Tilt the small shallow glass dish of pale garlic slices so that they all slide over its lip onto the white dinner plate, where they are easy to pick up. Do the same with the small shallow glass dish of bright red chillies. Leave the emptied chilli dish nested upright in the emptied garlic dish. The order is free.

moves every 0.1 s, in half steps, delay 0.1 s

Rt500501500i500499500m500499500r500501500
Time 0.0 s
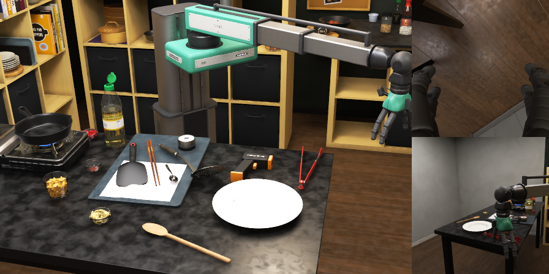C526 R650704667500600500587500549126t518426647i518574647m482574647r482426647e633642685

R484500496498506494500t500509500i500491500m500491500r500509500
R460500490496516486500t500512500i500488500m500488500r500512500
R429496484494528477500t500511500i500489500m500489500r500511500
R404492476492540469500t500507499i500491499m500491499r500509499
R391486474493546465500t500506500i500496500m500496500r500504500
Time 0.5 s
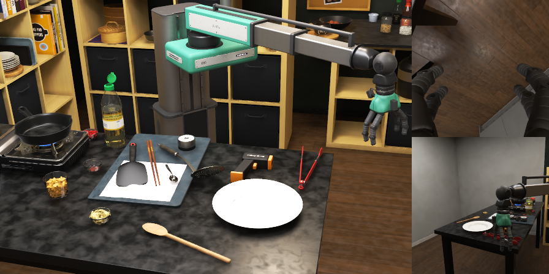C526 R639703664513599495593490534106t518439647i518561647m482561647r482439647e619642686

R393480473492548463500i500496500m500496500r500503500
R395476472492550463500t500502501i500489501m500489501r500511501
R395472472494550464500t500499500i500499500m500499500r500502500
R395470471496548464500t500504500i500492500m500492500r500508500
R396466468498548463500t500501499i500504499m500504499r500496499
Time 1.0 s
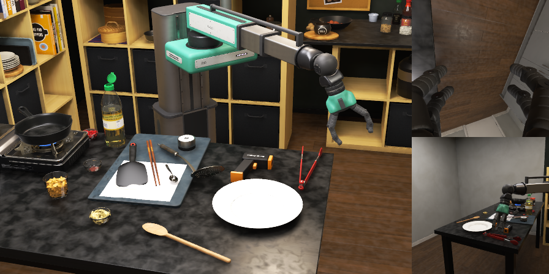C526 R610697656540589477590457491093t518443647i518552647m482552647r482448647e577642691

R396464468498550463500
R396464468500548463500
R394462469502548462500
R392462467502548462500
R392462467504546462500
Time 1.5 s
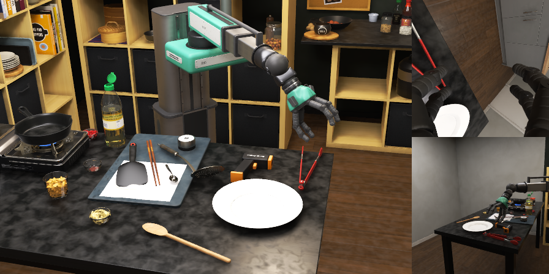C526 R581686646554571455555430455095t518444646i518555646m482555646r482445646e543642697

R391464463504546462500
R389466464507546463500
R387468464507544463500
R387472464507540465500
R386476462508538467500
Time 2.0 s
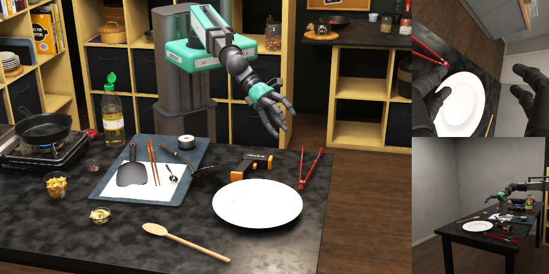C526 R550676635553555435504422437095t518444646i518555646m482555646r482445646e516642700

R386480462508538469500
R386484462511536470500
R384488463509534473500
R382492463510532475500
R384496463510532477500
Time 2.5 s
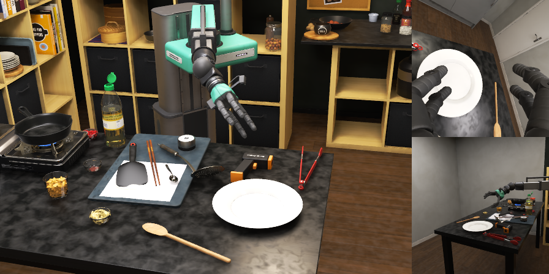C526 R517672625544547423460434437095t518444646i518555646m482555646r482445646e493642697

R384500463511530478500
R384500463511528478500
R384500463511528478500
R384500463509530479500
R382500463508530477500
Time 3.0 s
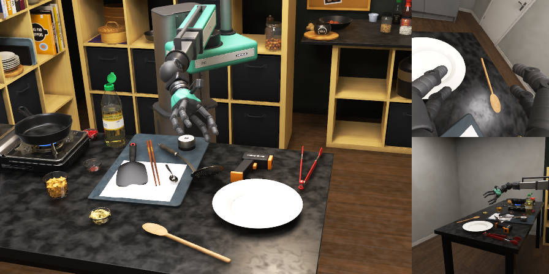C526 R481671613530547417428454448095t518444646i518555646m482555646r482445646e467642689

R383500465508528477500
R383500465506528478500
R383500465506526478500
R382500463506526478500
R382500463506526476500
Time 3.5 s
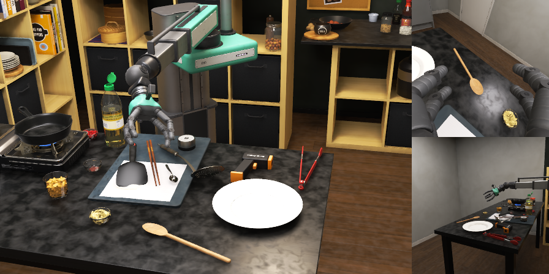C526 R451671604521547414410474464095t518444646i518555646m482555646r482445646e448642682

R383500465504526476500
R388500468502524479500
R399500471503522481500
R419500476502518485500
R440500483501514489500
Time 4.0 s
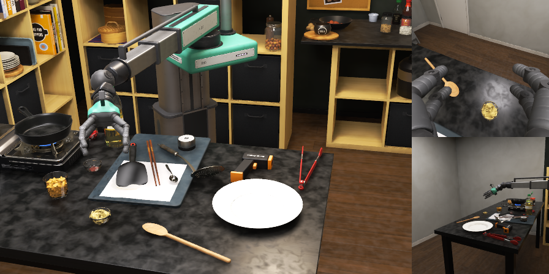C526 R420671595511547412401495485095t518444646i518555646m482555646r482445646e425642673

R464500491500508494500
R485500498501504496500
hold
R502500499
hold
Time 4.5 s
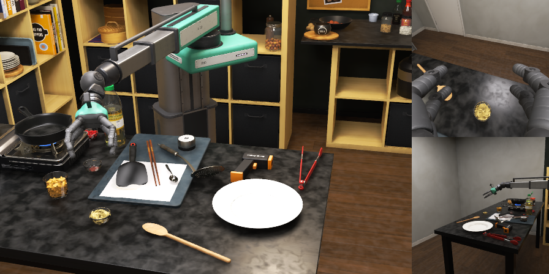C526 R413671593509547412400501490095t518444646i518555646m482555646r482445646e418642670

hold
hold
R500506500e500506500
R500518500e500518500
R500530500e500530500
R500538500e500538500
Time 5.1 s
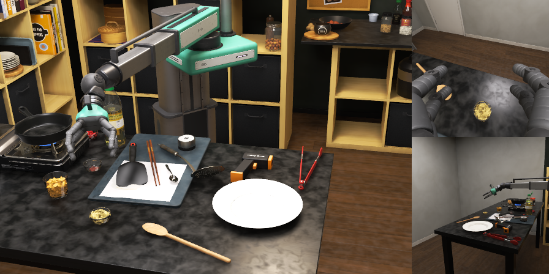C526 R413674593509547412400500490095t518444646i518555646m482555646r482445646e418644670

R500548500e501540498
R500556500e501544496
R500554500498500501500e501542496
R500548500e500542500
R500550500e500542500
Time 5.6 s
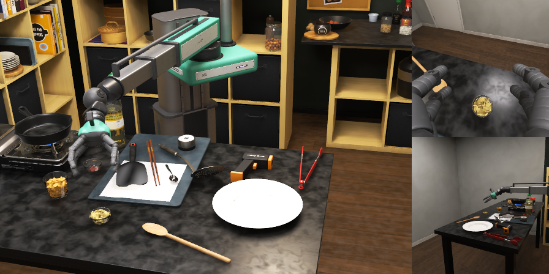C526 R413688593509548413400500490095t518444646i518555646m482555646r482445646e419658670

R500550500e499542498
R500548500e500542500
R500550500e500542500
R500548500e500542500
R500550500e500542500
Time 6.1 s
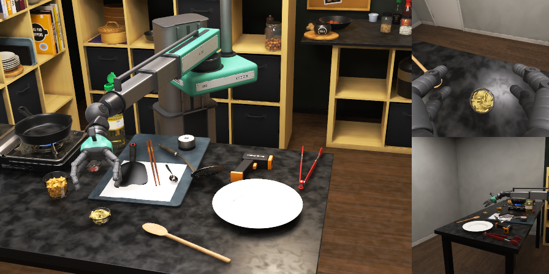C526 R413700593508549413400500490095t518444646i518555646m482555646r482445646e419668670

R500550500e499542498
R500548500e500542500
R500548500e500542500
R500548500e500542500
R500546500e500542500
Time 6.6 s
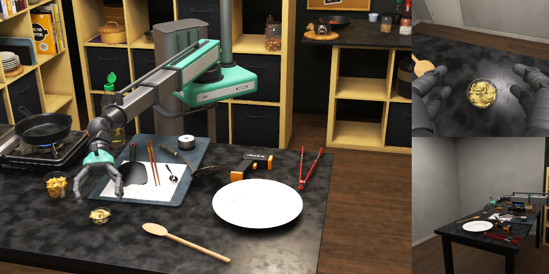C526 R413712593509548413400500490095t518444646i518555646m482555646r482445646e419681670

R500540500e499542502
R500530500e499534502
R500516500e501518502
hold
hold
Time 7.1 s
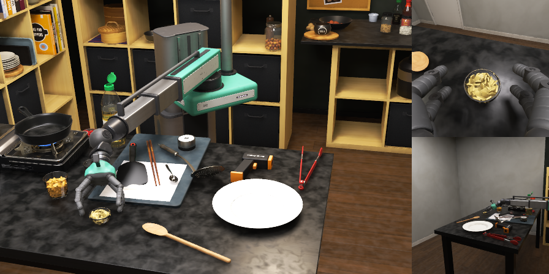C526 R413720593509547412400500490095t518444646i518555646m482555646r482445646e419691670

R501502489502498501500t500506500i500496500m500496500r500504500
R505506480504498501500t500514500i500488500m500488500r500512500
R504506484i500487500m500487500r500513500
Ri500487500m500487500r500512500
Ri500488500m500488500r500512500
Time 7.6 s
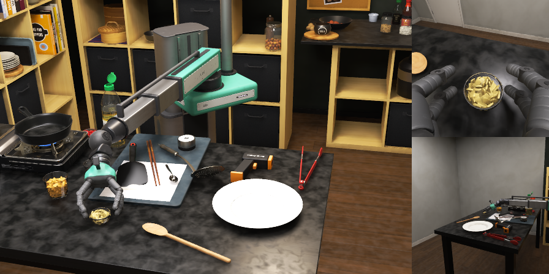C526 R414720590509548413401500490069t518458646i518543646m482543646r482457646e419691667

Rt500502500i500495500m500495500r500505500
Rt500505500i500495500m500500501r500505500
Ri500496500m500502500r500504500
Rt500505500
Rt500505500
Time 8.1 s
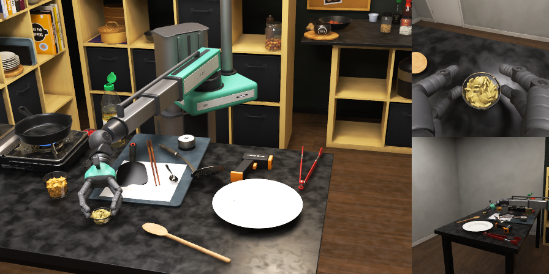C526 R414721590509548413401500489056t518463646i518534646m482539647r482465646e419691667

Rt500506500i500491499m500489499r500509499
Rt500515497i500478494m500475495r500523494
Rt500522494i500468489m500464490r500533489
Rt500496501i500508502m500497500r500499500
Ri500519505m500497500
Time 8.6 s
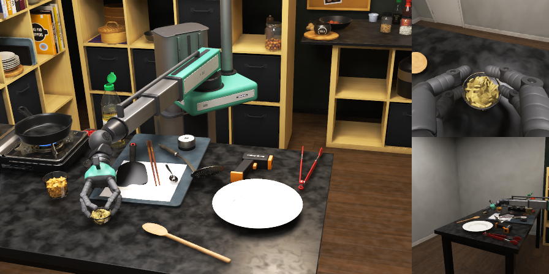C526 R414721590509548413401500489014t518481643i518511641m482535647r482468646e419691667

Rr500498500
Rm500496500r500501500
R500494500e500492500
R500478500m500496500e500478500
R500462500r500503500e500464500
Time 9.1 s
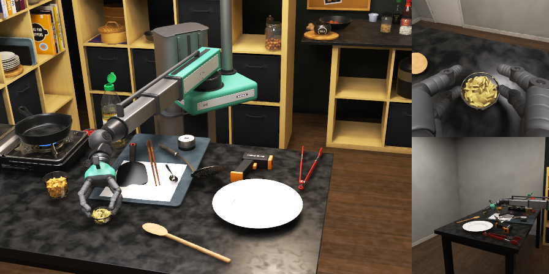C526 R414720590509549413401500489049t518467647i518532646m482534647r482464647e419690667

R500450500m500496499r500504500e501458502
R500446500r500505500e499456504
R501448502m500496499e499458504
R500454500r500506499e501458502
R500466500e499460496
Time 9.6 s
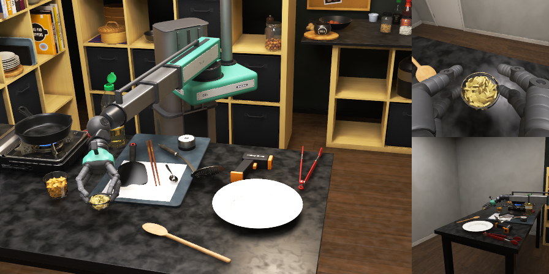C526 R414705590509548413401500489049t518467647i518533646m482534647r482465647e419676667

R500484500m500495499r500506499e499478498
Rr500506499
Rr500507499
hold
Rm500494499
R504500501r500507499
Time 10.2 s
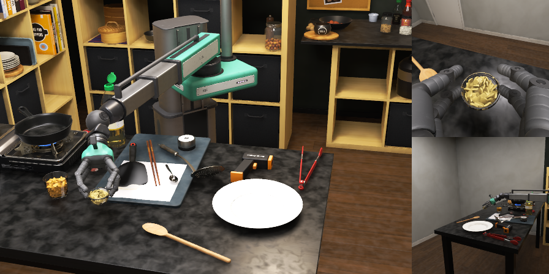C526 R414703590509549413401500489049t518467647i518533646m482534647r482465647e419674667

R529500500
R559498503r500508499
R592498504m500493499
R614498507r500508499
R622498506r500508499
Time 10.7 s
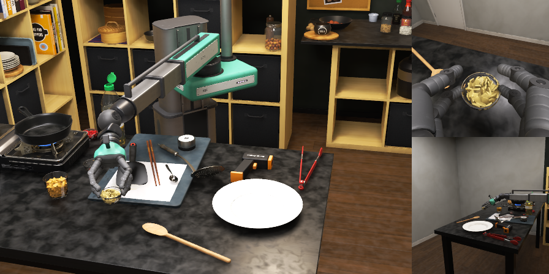C526 R430703591509548413401500489049t518467647i518533646m482534647r482466647e436674669

R622498506m500492499
R621498504500498500500
R622498506r500509499
R622498506500498500500
R622498506m500491499
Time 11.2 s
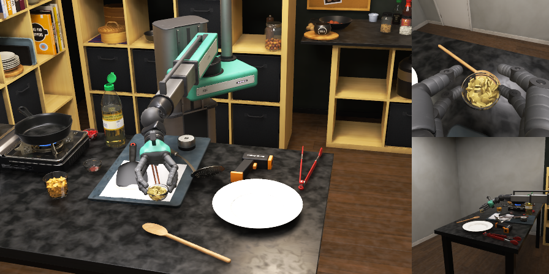C526 R460703593509548413401500489049t518467647i518533646m482534647r482466647e460674671

R619498505499498498500
R620498507500496500500r500509498
R618498507499490511500
R616500506497486519500m500490499
R609502506497482528500
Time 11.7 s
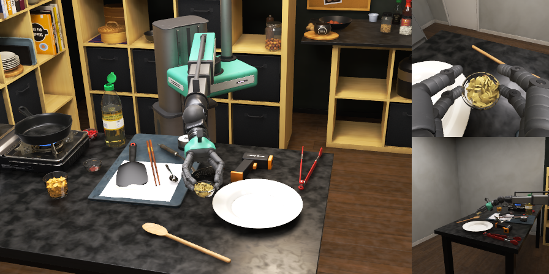C526 R494703595511547413401496485049t518467647i518533646m482535647r482466647e488674673

R605504505497478534500
R597506505498474538500m500489498
R586508506500474537500r500510498
R578508506499476535500
R568510505499476535500
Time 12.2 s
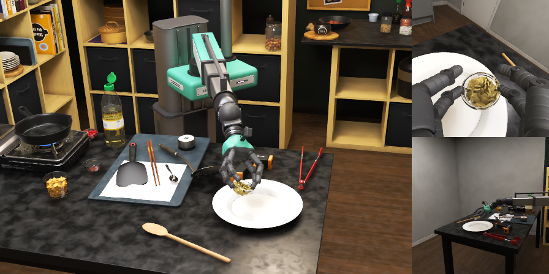C526 R522704596514550414413465466049t518467647i518533646m482534647r482466647e511674674

R544514503501474541500
R521516502502470547500m500489498
R511518503502468547500
R505516505502466547500r500511498
R503516505501464549500m500489497
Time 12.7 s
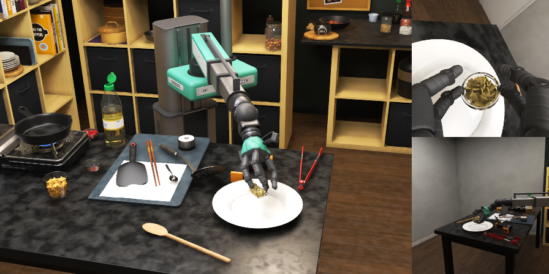C526 R534708597514556418446436446049t518467647i518533646m482534647r482466647e521674672

R501516504501464549500
R501514504500466548500m500489497
R501512504499466544500r500512498
R501508504498468540500
R499506504498470538500m500488498
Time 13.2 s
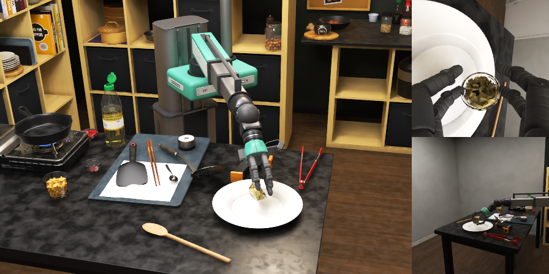C526 R534712599514563423499423437049t518467647i518533646m482533646r482466647e521674670

R497502505495470535500
R497500505494472533500
R497498505494474533500m500488499r500513498
R499496504492474531500
R497494503492474531500
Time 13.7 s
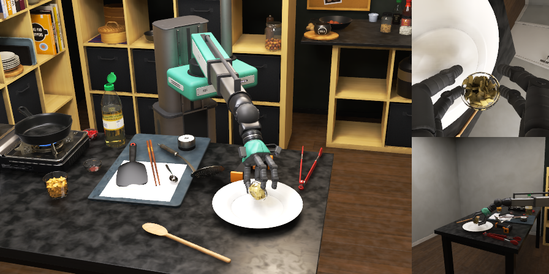C526 R534713600513564424542427446049t518467647i518533646m482534646r482466647e521674671

R495492503490474532500
R497492503490474532500
R497490503489476530500
R494488502487476530500r500514498
R494488502488476532500
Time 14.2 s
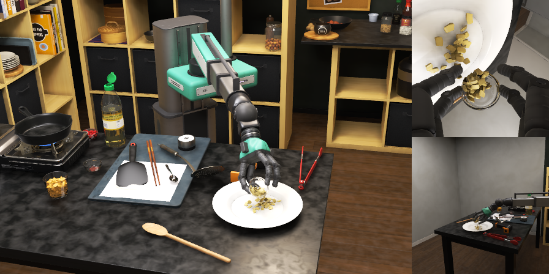C526 R533711601514560421573440467049t518467647i518533646m482534647r482466647e520674674

R496486501486478533500m500487497
R496486501486478533500
R494484502486478531500
R494484500486478531500r500514497
R494482500484480533500
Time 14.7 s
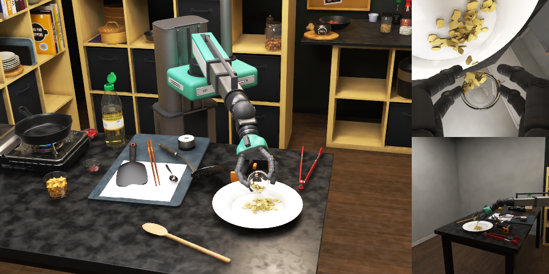C526 R531707601514554417593464492049t518467647i518533646m482534647r482466647e519674677

R494482500484482533500
R496482499485482529500
R496484499486484526500r500514497
R496486499489490522500
R498490501492494515500m500486497
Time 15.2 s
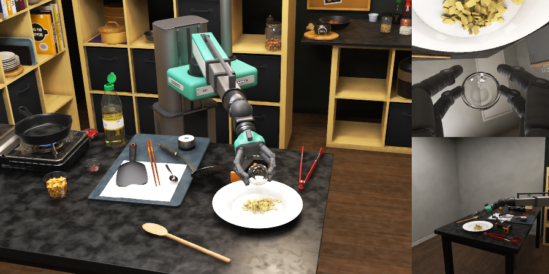C526 R530702600514546412599495513049t518467647i518533646m482534647r482467647e517674679

R500494500496496507500
Rr500514497
hold
hold
R485500500503506487500
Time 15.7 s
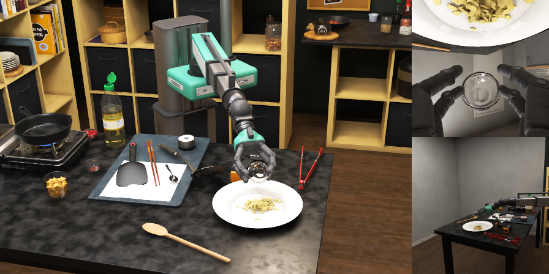C526 R529700600514544411599500516049t518467647i518533646m482534647r482467647e517674680

R469500500505514474500
R454500498507520463500r500515497
R445502496508524452500m500485497
R439502498509526448500
R437502498509526448500
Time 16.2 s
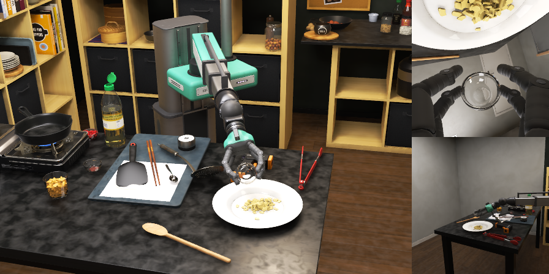C526 R520701600514544411596472501049t518467647i518533646m482534647r482467647e509674679

R439502496509528448500m500485496
R438502494509528448500
R436502494509528448500
R434502495509528448500r500515496
R432502494509528448500m500485497
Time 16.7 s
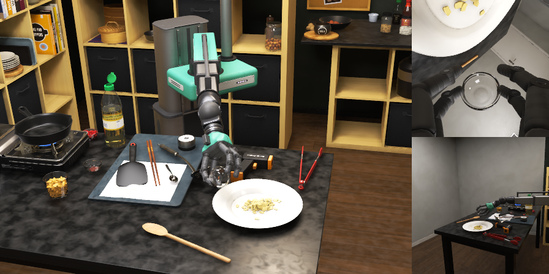C526 R503701599513545412567431475049t518467647i518533646m482534646r482466647e494674678

R432502494509526450500
R431502492507528450500
R429500492507528448500
R428502493509528448500
R426502493509528450500
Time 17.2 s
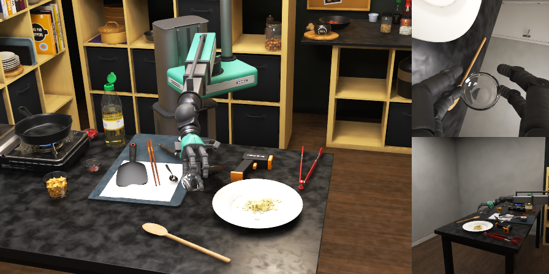C526 R481702597512546412511411455049t518467647i518533646m482534646r482466646e474674675

R425502491507528450500m500484497r500516497
R423500492507530448500
R421502492507530448500
R419502493507528450500
R417502491507528450500
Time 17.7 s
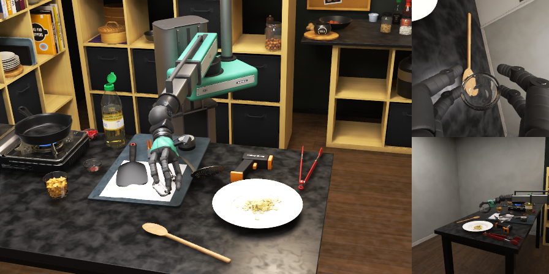C526 R462702595511547412461421453049t518467647i518533646m482533646r482466646e460674673

R415502492507530448500m500484498
R413502492507530448500
R413502492507530450500
R413502492507530450500r500516498
R413502492507528448500
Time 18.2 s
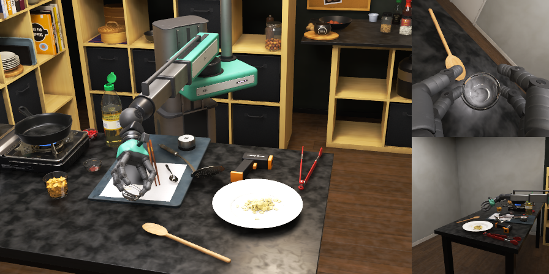C526 R438703592510548413417455466049t518467647i518533646m482534647r482466646e440674670

R415502494506526453500
R426502495506524459500m500484496r500517497
R443502497504520468500
R458500499502514479500
R479500499501506489500
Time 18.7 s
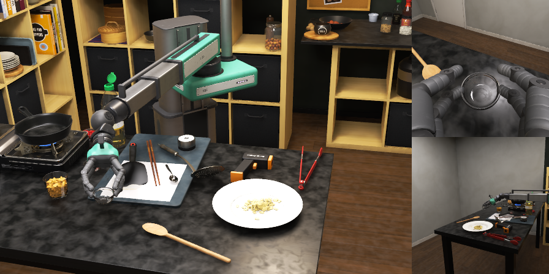C526 R416703591509548413401497488049t518467647i518533646m482533647r482466647e419674667

Rr500517496
hold
hold
R500504500
R500518500e500516500
R500534500e500534500
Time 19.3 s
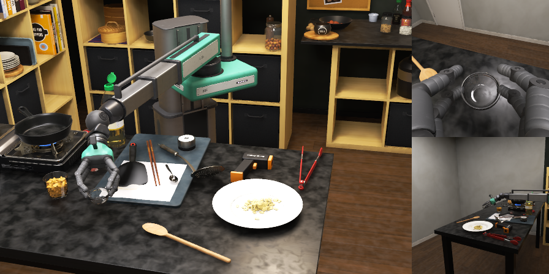C526 R414704591509549413401500489049t518467647i518533646m482534647r482467647e419674667

R500546500m500483496e501542498
R500554500r500517496e501544496
R500554500e501544496
R500548500e499542498
R500538500e501542502
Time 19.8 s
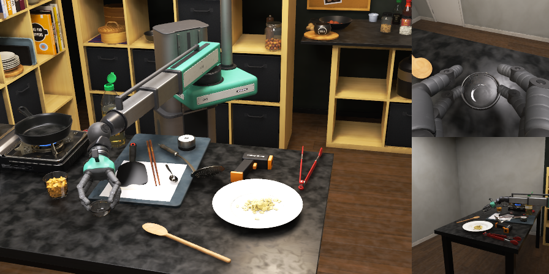C526 R414716591509550414401500489049t518467647i518533646m482534647r482467647e419685667

R500522500e501526502
hold
hold
hold
Rm500483495
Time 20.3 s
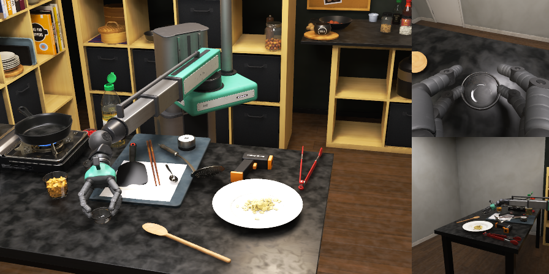C526 R414721591509549413401500489049t518467647i518533646m482534647r482467647e419691667

Rt500498500i500502500m500484496r500516496
Rt500490500i500510500m500493497r500506497
Rt500486500i500515500m500500499r500499499
Rm500503499r500497499
Rm500505500r500495500
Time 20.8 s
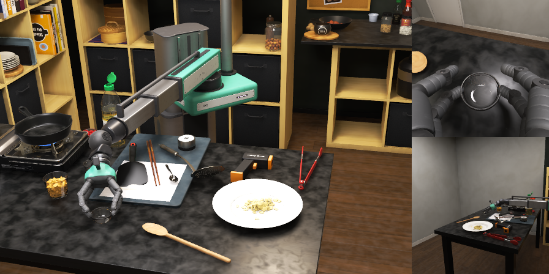C526 R414721591509549413401500489071t518456647i518543647m482535646r482465646e419691667

Rm500506501r500494500
Rm500509501r500491501
Rm500509501r500491501
hold
hold
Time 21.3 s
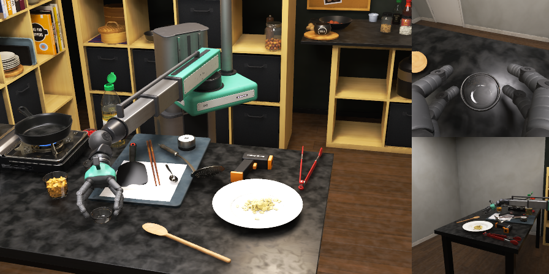C526 R414721591509549413401500489078t518453647i518547646m482545647r482455647e419691667

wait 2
R500498500
R500490500e500490500
R500480500e500478500
R500466500e500466500
R500456500e501460502
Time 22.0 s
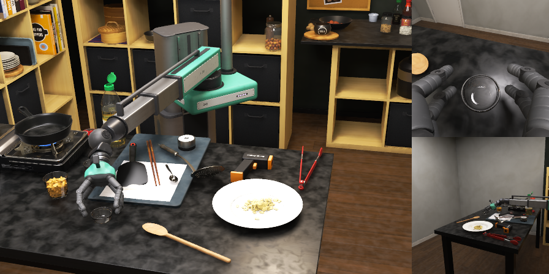C526 R414719591509549413401500489078t518453647i518547646m482547647r482453647e419689667

R500446500e501456504
R500446500e499456504
R500448500e501458502
R500452500e501458502
R500450500e501458502
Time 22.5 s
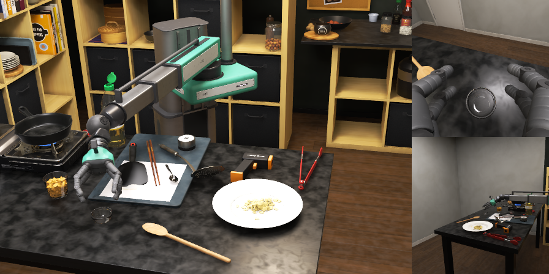C526 R414706591509547412401500489078t518453647i518547646m482547647r482453647e419676667

R500450500e501458502
R500452500e500458500
R500452500e500458500
R500450500e500458500
R500450500e500458500
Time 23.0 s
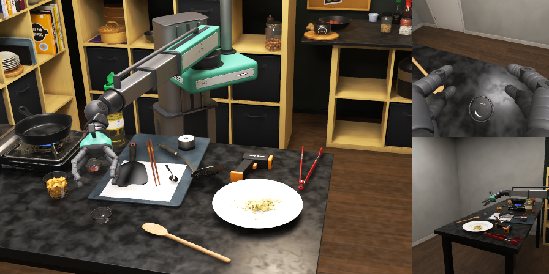C526 R414693591509547412401500489078t518453647i518547646m482547647r482453647e419664667

R500452500e500458500
R500456500e499458498
R500466500e501458496
R500480500e501474496
hold
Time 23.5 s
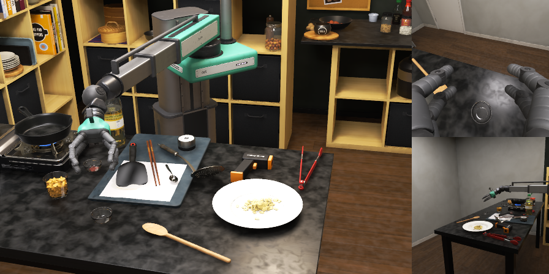C526 R414681591509548413401500489078t518453647i518547646m482547647r482453647e419652667

hold
hold
hold
R485488521494504493500t500498500i500502500m500503500r500498500
R468474544488508485500t500491500i500508500m500509500r500491500
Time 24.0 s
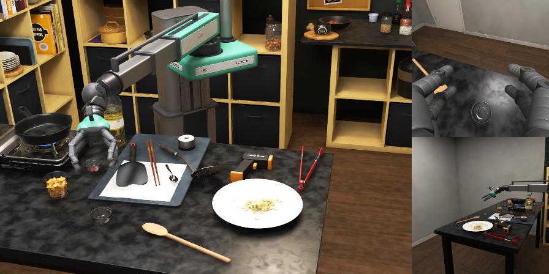C526 R414681591509549413401500489078t518453647i518547646m482547647r482453647e419651667

R453464571484510478500i500508500
R444460586481510476500
R441462597482510478500
R444468600485508481500
R447478601489504489500
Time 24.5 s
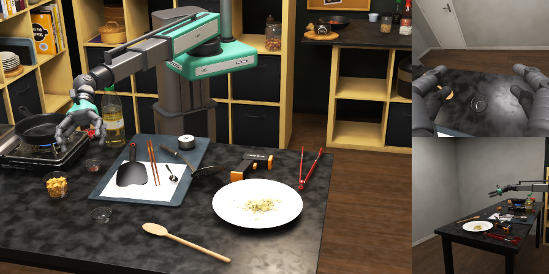C526 R401671610509533406402518497095t518444647i518555646m482556647r482444647e408651690

R448484605492502494500
R451488609495502495500
R455492608496502499500
R459496610
R464498611499500502500
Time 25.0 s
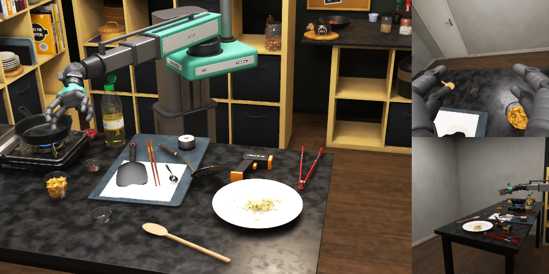C526 R387667640509526404403524498095t518444647i518555646m482556647r482444647e398651718

R468498612499498504500
R471500614500498506500
R476500616500500506500
R480500617500500506500
R484502616500500506500
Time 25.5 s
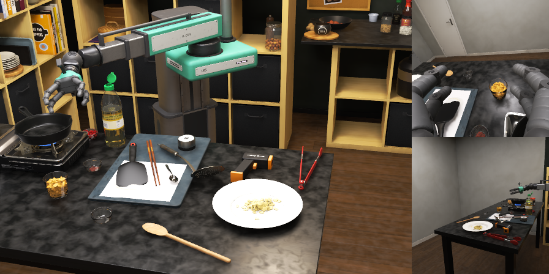C526 R378666675508525403402519497095t518444647i518555646m482556647r482444647e392651753

R488504617502500508500
R493508618503498510500
R496512617505498511500
R502522613509498512500
R509530609514496513500
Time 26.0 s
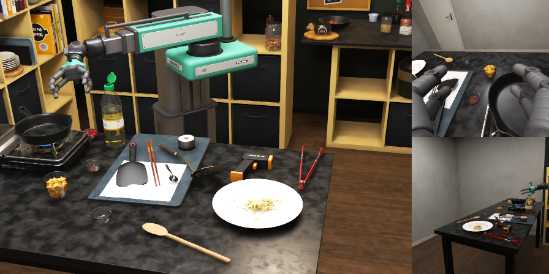C526 R375667705507527404401512496095t518444647i518555646m482556647r482444647e393651777

R510538599518494512500
R512542582522494511500
R510540559520494511500
R507532542517494508500
R503518520
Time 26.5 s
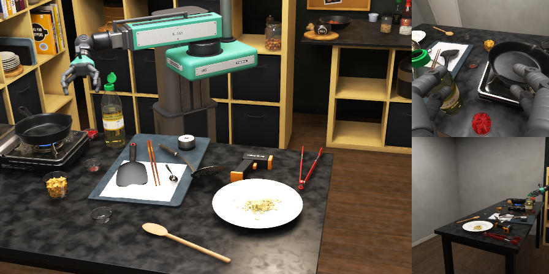C526 R378678731507544411400500492095t518444647i518555646m482556647r482444647e397651796

hold
R500502500
hold
R500502500500500500500
R500508500e500506500
R500518500e500518500
R500530500e500530500
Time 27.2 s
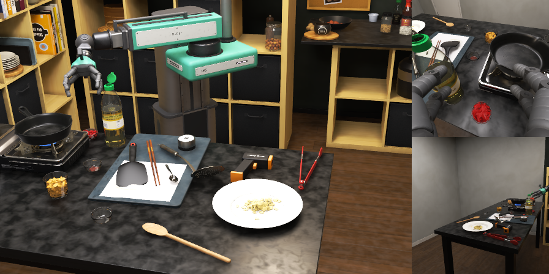C526 R379680733508547412400500491095t518444647i518555646m482556647r482444647e397651796

R499542498e499538498
R500552500e501544498
R500556500e501544496
R500554500e501542498
R500552500e499542498
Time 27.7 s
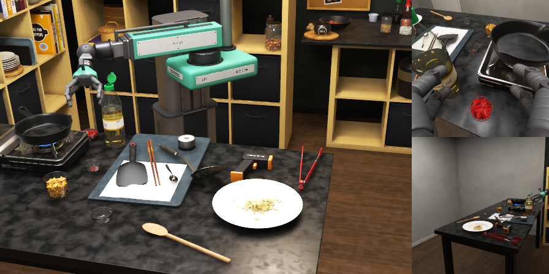C526 R379692733508548413400500491095t518444647i518555646m482556647r482444647e397662796

R500548500e500542500
R500550500e500542500
R500548500e500542500
R500548500e500542500
R500548500e500542500
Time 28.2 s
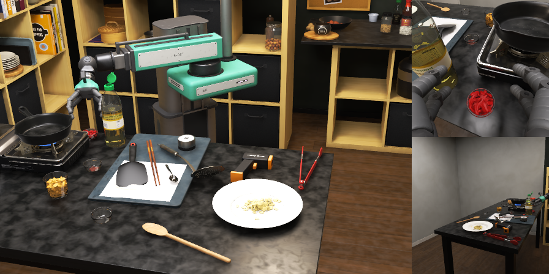C526 R379704733508548413400500491095t518444647i518555646m482556647r482444647e397675796

R500550500e500542500
R500550500e500542500
R500546500e500542500
R500540500e501542502
R500528500e501534502
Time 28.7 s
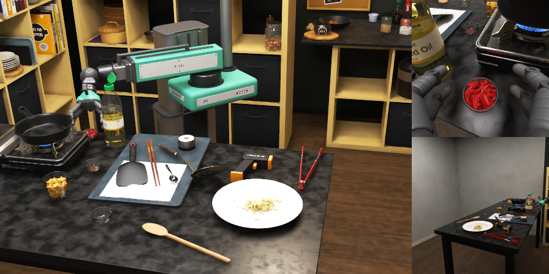C526 R379717733508548413400500491095t518444647i518555646m482556647r482444647e397687796

R500514500
hold
hold
hold
hold
R504498501t500508500i500494500m500495500r500506500
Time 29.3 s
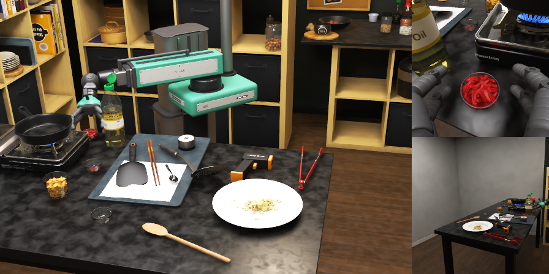C526 R379720733508547412400500491095t518444647i518555646m482556647r482444647e397692796

R509498502t500514500i500488500m500488500r500512500
R506498500t500512500i500488500r500512500
Ri500488500m500488500r500512500
Rt500502500i500488500m500488500r500512500
Rt500503500i500495500m500489500r500510500
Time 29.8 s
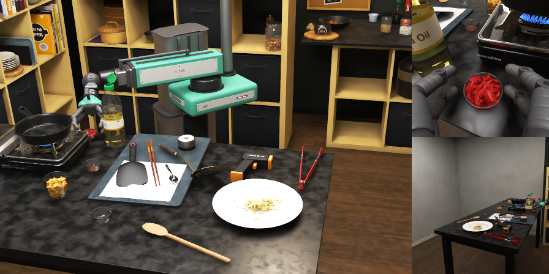C526 R380720733508546412400500491070t518457647i518543646m482544647r482457647e398692796

Rt500505500i500495500m500495500r500505500
Rt500500499i500499500m500499500r500501500
Rt500505499i500489498m500490498r500511498
Rt500514497i500477494m500476494r500524494
Rt500524494i500466488m500463487r500537487
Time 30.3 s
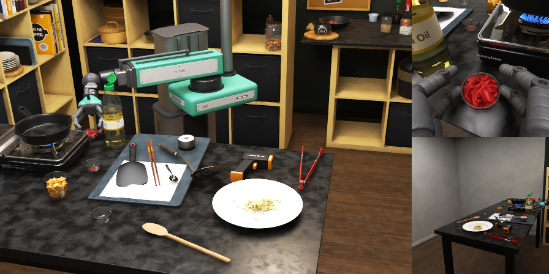C526 R380720733508546412400500491057t518461646i518534646m482536647r482464647e398692796

Rt500520495i500473490m500463487r500537487
Rt500492503i500518506m500499501r500501501
Rt500485505
hold
R500496500m500497500r500504499
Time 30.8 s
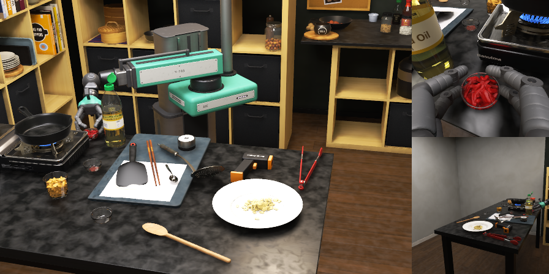C526 R380720733508546412400500491035t518471646i518523645m482535647r482464647e398692796

R500488500m500496500r500504499e500488500
R500478500r500505499e500478500
R500466500m500495499e500468500
R500456500m500494499r500505499e501460502
R500448500e501456502
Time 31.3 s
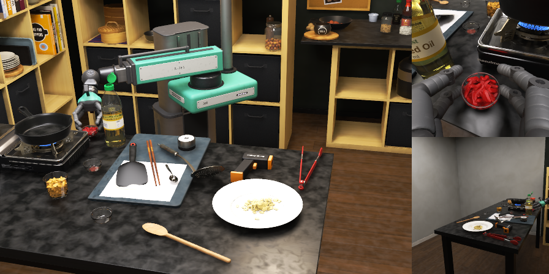C526 R380714733508547412400500491049t518467646i518533647m482536647r482465647e398684796

R500444500m500494499r500506499e501456504
R500446500m500493499e501458504
R500450500r500507499e501458502
R500450500m500493499e501458502
R500452500m500492499r500508499e501458502
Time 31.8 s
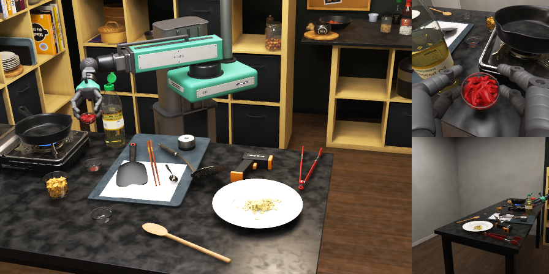C526 R380702733508545411400500491049t518467646i518533647m482535647r482465647e398674797

R500450500e501458502
R500450500e501458502
R500450500m500491499r500509499e501458502
R500450500e501458502
R500452500e500458500
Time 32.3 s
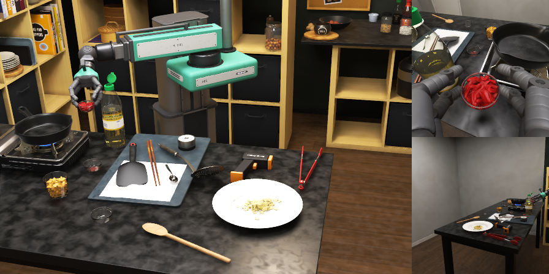C526 R380689733508545411400500491049t518467646i518533647m482535647r482465647e398662797

R500452500504500501500m500491498r500510498e501458502
R500452500m500490498e500458500
R500456500e500458500
R500464500r500511498e499458498
R500476500m500490498e499470498
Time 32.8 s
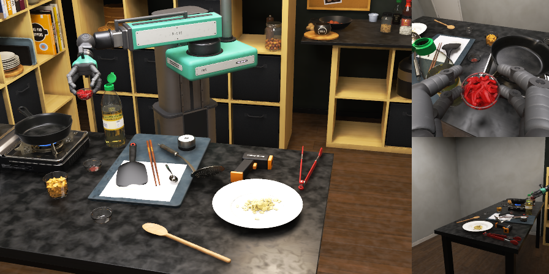C526 R380677733508545411400500491049t518467646i518533647m482535647r482465647e398649797

R500488500m500489498e500488500
R500498500r500512498
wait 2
Rm500488498r500513498
hold
R496500478
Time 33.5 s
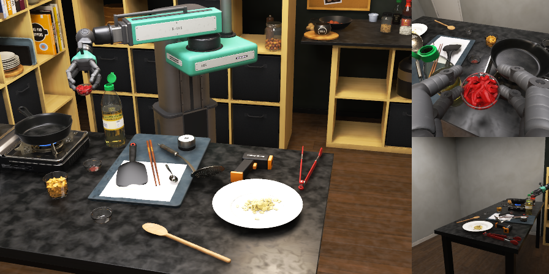C526 R380674733508547412400500491049t518467646i518533647m482534647r482465647e398645796

R492500448500498500500r500514498
R490502416
R490502393500498500500m500487498
R495500381500496500500r500514498
R501500380
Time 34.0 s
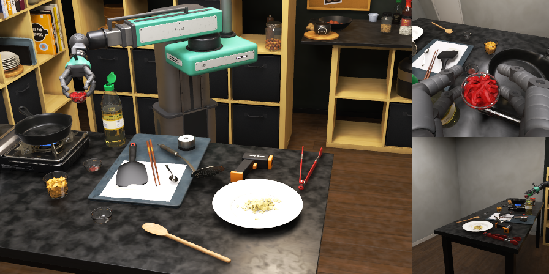C526 R378674712510547412401500489049t518467646i518533647m482534647r482466647e394645781

R507500380m500486498r500515498
R511498381498498501500
R518498383r500515497
R524500384500498500500
R533500385m500485497
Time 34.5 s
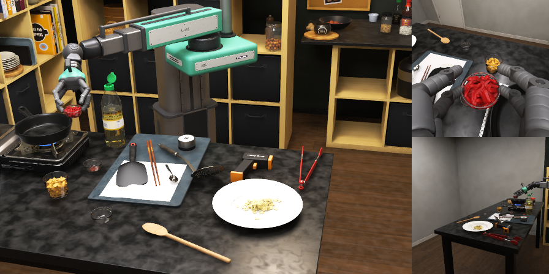C526 R381674679511547412401500487049t518467646i518533647m482535647r482466647e393645752

R536498389
R543498391r500515496
R549498391m500484497
R557500396500498500500r500516496
R563498402
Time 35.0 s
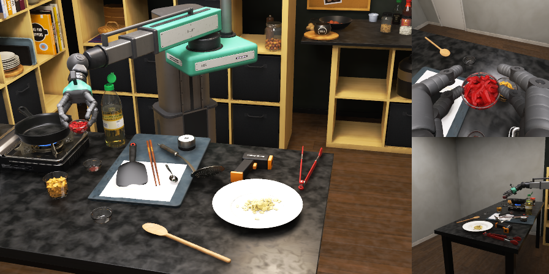C526 R393674648512547413401500487049t518467646i518533647m482535647r482466647e400645723

R569498405m500483497
R574498407
R580498412
R588498418
R594500425m500482496
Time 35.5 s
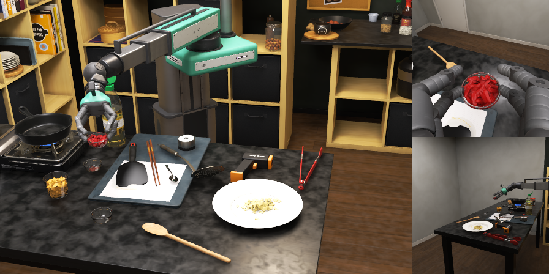C526 R414674622512547413401500486049t518467646i518533647m482535647r482466647e416645700

R595500431
R599498436r500517496
R604498441
R609498450m500482496
R610500456
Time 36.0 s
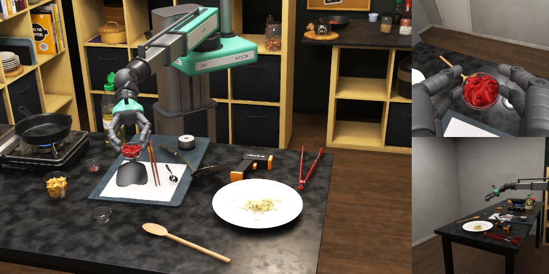C526 R442674603512547413401500486049t518467646i518533647m482534647r482466647e440645682

R612500463m500481496
R616500469
R617498474r500518496
R617498481
R617500489500502500500
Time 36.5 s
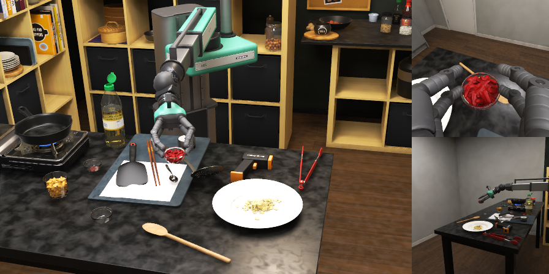C526 R474674594512547413401500486049t518467646i518533647m482534647r482466647e467645673

R618500493
R620500499m500480496
R619500503r500519496
R612498507
R600500508
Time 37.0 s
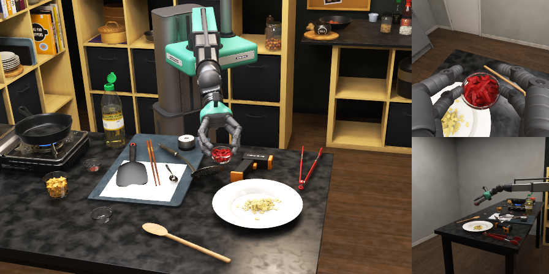C526 R510674594511547412401500487049t518467646i518533647m482534647r482466647e502645673

R579500508
R558500507
R533500506
Rm500479495r500520495
hold
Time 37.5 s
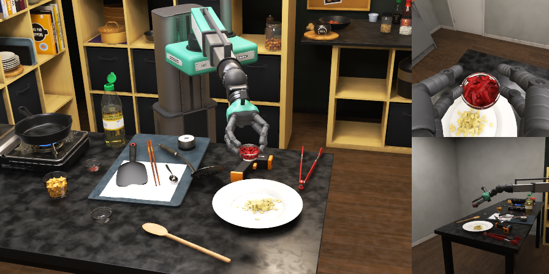C526 R523674595511547412401500487049t518467646i518533647m482534647r482466647e513645674

hold
hold
R500502500
R500512500e500514500
R500528500e500530500
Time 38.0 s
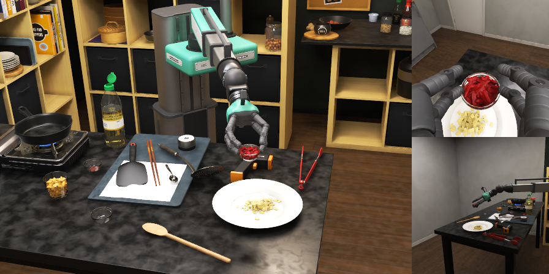C526 R523675595511547413401500487049t518467646i518533647m482534647r482466647e513645674

R500544500m500478495r500521495e499540498
R500552500e501544496
R500554500e501544496
R500550500498500499500e501542498
R500548500e499542498
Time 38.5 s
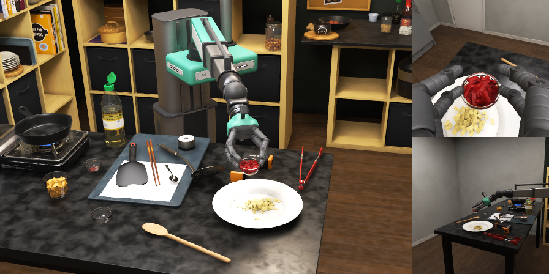C526 R523688595511548413401500487049t518467646i518533647m482534647r482466647e513658674

R500550500e499542498
R500550500r500522495e501542498
R500548500e500542500
R500542500e501542502
R500532500m500477495e501538504
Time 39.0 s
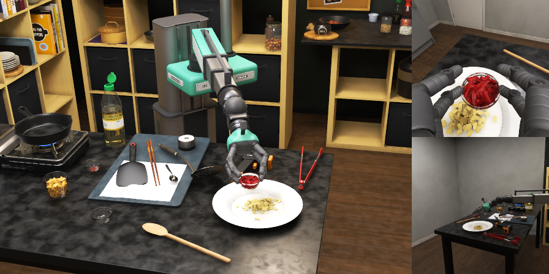C526 R523699595511548413401500487049t518467646i518533647m482534647r482466647e513668674

R500516500e501520502
Rr500522494
Rr500523494
hold
hold
R502500501499494513500
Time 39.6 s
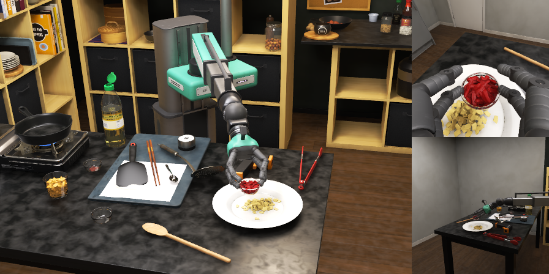C526 R523702595512547412401500487049t518467646i518533647m482534647r482466647e513673674

R504502501497486528500
R508506500498478540500
R508508500499472548500m500477494
R509512502500470552500r500524494
R507514502501468551500
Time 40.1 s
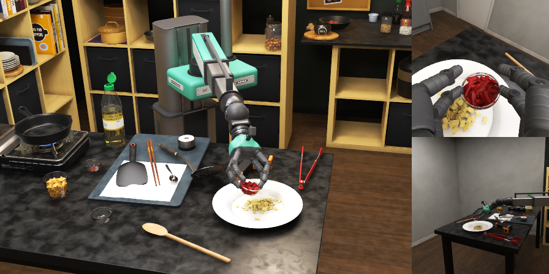C526 R525704595512549413408472472049t518467646i518533647m482534647r482466647e514673673

R507516502501468551500
R507516502503468551500m500476494
R507518502503468549500
R505518503503466549500
R503518503503464549500
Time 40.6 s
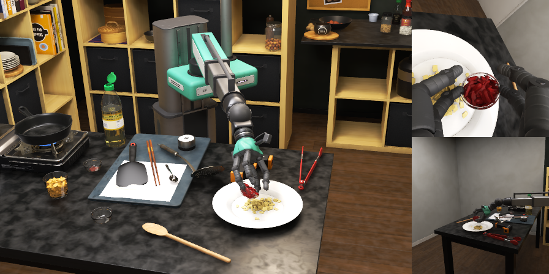C526 R527708596512556418444436448049t518467646i518533647m482534647r482466647e516673671

R503516505503464549500r500525493
R501514504502466547500
R501512504501466543500
R499508504498466540500
R500506506498470538500
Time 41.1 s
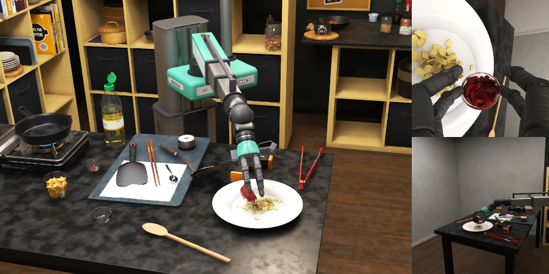C526 R528712597511563423497423436049t518467646i518533647m482534647r482466647e517673669

R499502504497472536500
R499500502494472533500
R497498503494472531500r500526493
R497496505492474531500
R497494505492474531500m500475494
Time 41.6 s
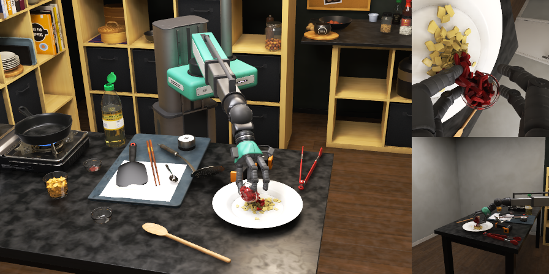C526 R527713599512564424540427445049t518467646i518533647m482534647r482466647e516673670

R497494503492474531500
R495492503490476532500
R495490503490476532500
R497488503488476532500
R496488501488476532500
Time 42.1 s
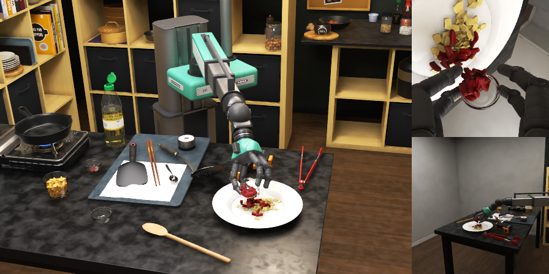C526 R526710600511560421575442467049t518467646i518533647m482534647r482466647e515673673

R496488501488478532500m500475493
R494486502488478532500
R494484502486478533500r500527492
R494484500486478533500
R494482500486480533500
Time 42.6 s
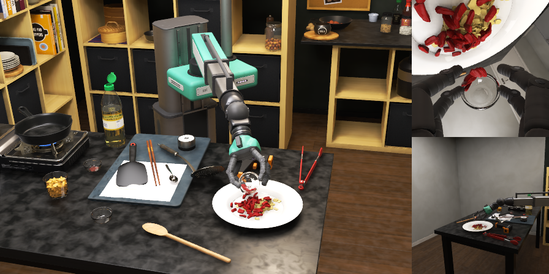C526 R525707600511554417593464489049t518467646i518533647m482534646r482466647e514673676

R494482500486480533500
R496482499486482531500
R496484499486486526500
R498486501489490520500
R498490501492492515500m500474493
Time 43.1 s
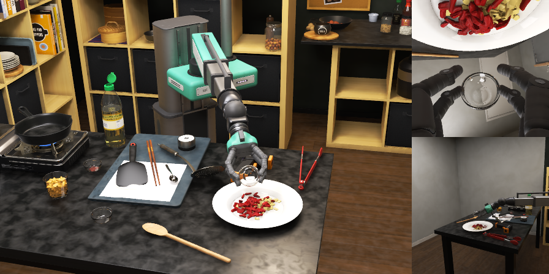C526 R523702599511546412599495510049t518467646i518533647m482534646r482466646e513673679

hold
Rr500528492
R500500500500500500500
hold
R498500499499502498500
R487500499501506487500
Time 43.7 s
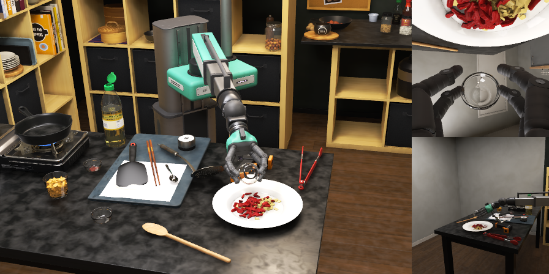C526 R523701599511544411599499512049t518467646i518533647m482534646r482466646e513673679

R473500501503512474500
R459500501506520461500
R448502498508524452500
R443502497507526448500
R441500497506526447500
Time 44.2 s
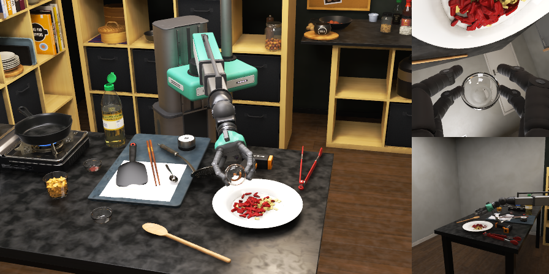C526 R513701599512544411594467496049t518467646i518533647m482534646r482466646e505673679

R441500497507526448500r500529492
R441502495507526448500
R441500495507526448500
R438500494507528448500
R436502494507528448500m500473493
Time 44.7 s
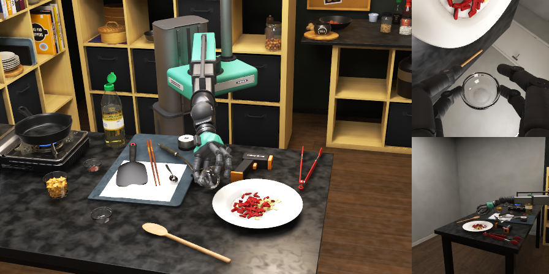C526 R496701598512545411562427471049t518467646i518533647m482534646r482466646e491673678

R436502494507526448500
R434500495507526448500
R434500493507528448500
R432500494507528448500
R430502494507526450500
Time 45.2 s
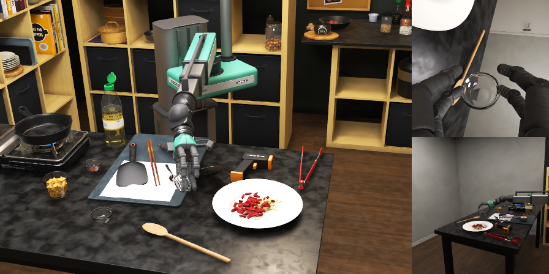C526 R476701596511545411504411455049t518467646i518533647m482534647r482466646e472673675

R428502493507526448500
R428500493507528448500
R426500493507528448500
R424500494507528448500
R421500492505528451500
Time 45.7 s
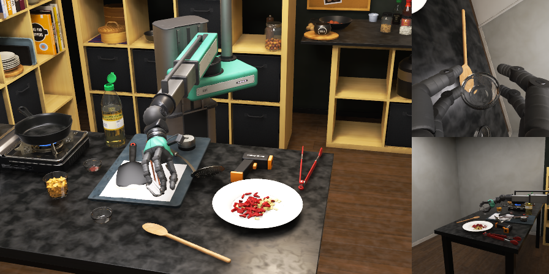C526 R457702594511546412455423455049t518467646i518533647m482534647r482466646e458673673

R421500492505528451500r500530491
R419502493507528448500m500473492
R418502495507528448500
R416502496507528448500
R415500494505528449500
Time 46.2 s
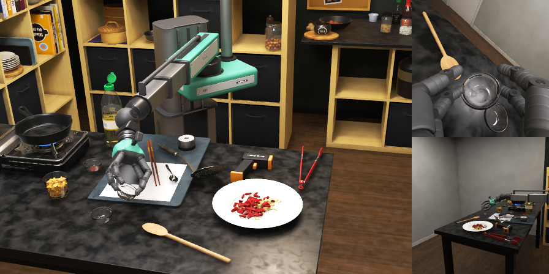C526 R435702593510546412414459469049t518467646i518533647m482534646r482466646e439673671

R420500495504526453500
R431502496506522459500m500472492
R448502498504518468500
R460500498502512479500
R481500499501506489500
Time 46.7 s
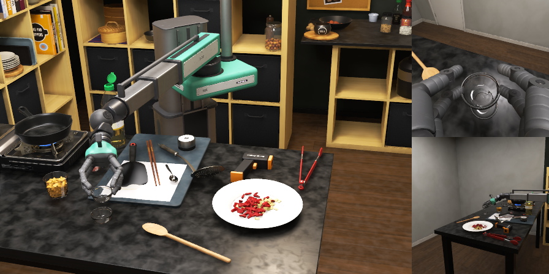C526 R416702591509546412401497488049t518467646i518533647m482534646r482466646e421673668

R494500500
hold
R500500500500500500500
R500500500
R500502500r500531491
R500514500e501516502
R500534500e500532500
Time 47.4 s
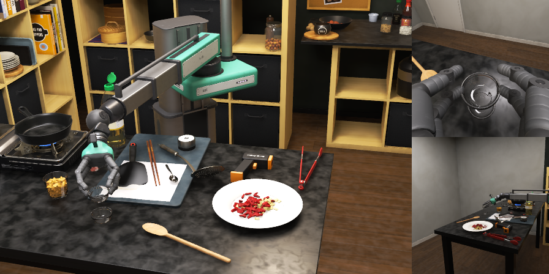C526 R414702591509547412401500490049t518467646i518533647m482534646r482466646e419673668

R500548500e502544499
R500552500e501544498
R500550500e501544498
R500542500e501542502
R500530500m500471492e501534504
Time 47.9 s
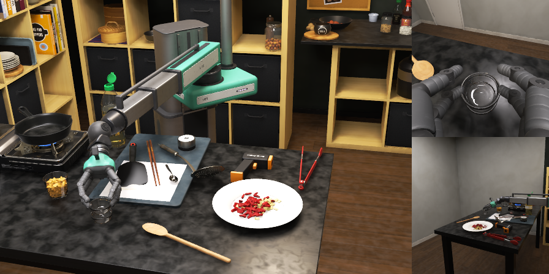C526 R414714591509547412401500490049t518467646i518533647m482534646r482467646e419685668

hold
hold
hold
hold
R500500500t500498500i500502499m500473492r500529491
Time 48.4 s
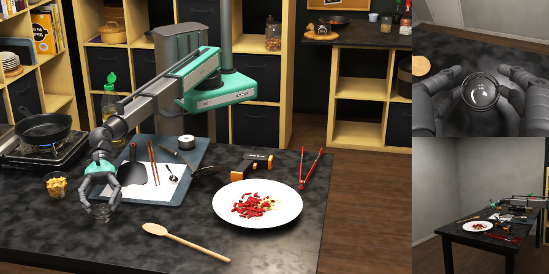C526 R414718591509547412401500489049t518467646i518533647m482534646r482467646e419689668

Rt500490500i500510500m500481495r500521495
Rt500486500i500515500m500488497r500514497
Ri500512500m500490498r500511498
Rt500494500m500492498r500509498
Rm500494499r500506499
Rm500496499r500504499
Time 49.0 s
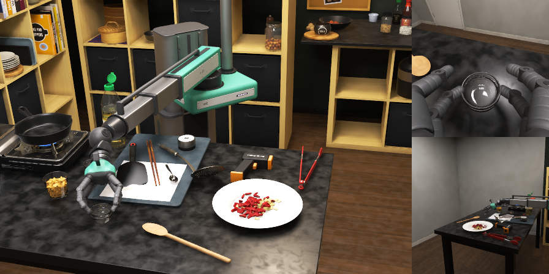C526 R414718591509547412401500489078t518453646i518547647m482535646r482466647e419689668

Rm500499500r500501499
Rm500501500r500499499
Rm500503500r500496500
Rm500505500r500494500
Rm500507500r500492500
Rm500508500r500491500
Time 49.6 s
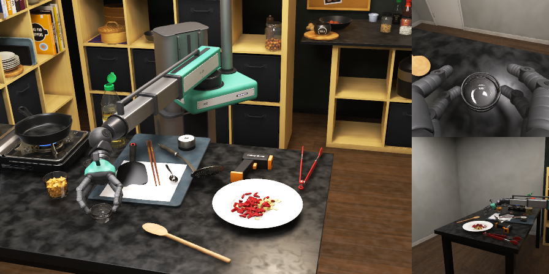C526 R414718591509547412401500489078t518453646i518547647m482539646r482461646e419689668

Rm500507500
Rr500495500
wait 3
R500498500
R500490500e500490500
R500476500e500474500
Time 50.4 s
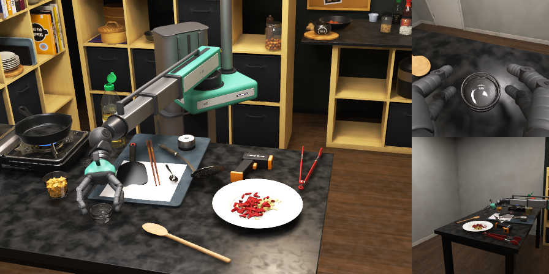C526 R414717591509546412401500489078t518453646i518547647m482547646r482452646e419689668

R500460500e501462502
R500448500e501458504
R500444500e501456504
R500448500e501458504
R500448500e501458502
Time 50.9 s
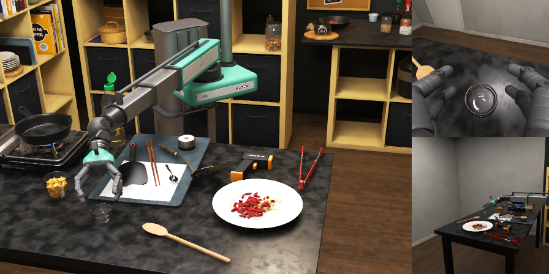C526 R414707591509545411401500490078t518453646i518547647m482547646r482452646e419679669

R500450500e501458502
R500452500e501458502
R500452500e500458500
R500456500e500458500
R500468500e501462498
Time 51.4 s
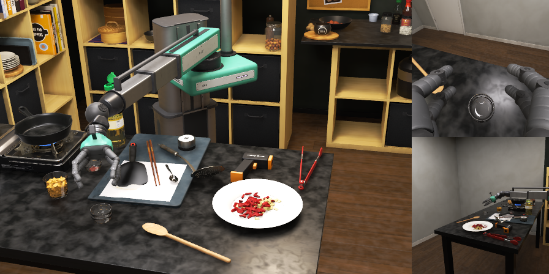C526 R414694591509545411401500490078t518453646i518547647m482547646r482452646e419666669

hold
hold
hold
hold
hold
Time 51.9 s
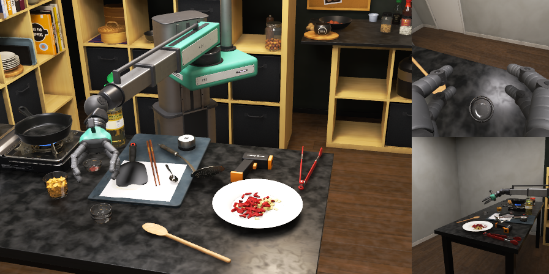C526 R414690591509547412401500489078t518453646i518547647m482547646r482452646e419661668

hold
hold
hold
hold
hold
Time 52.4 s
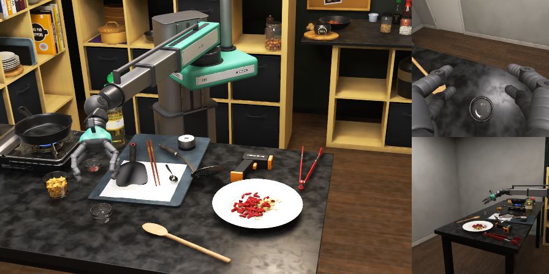C526 R414690591509547412401500490078t518453646i518547647m482547646r482452646e419661668

hold
hold
hold
hold
hold
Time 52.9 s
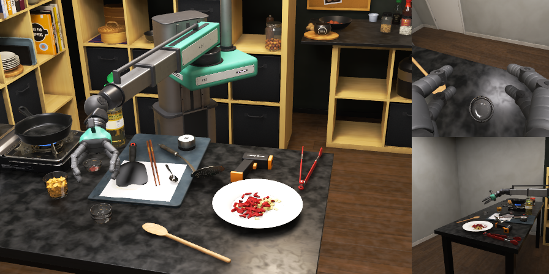C526 R414690591509547412401500490078t518453646i518547647m482547646r482452646e419661668

done
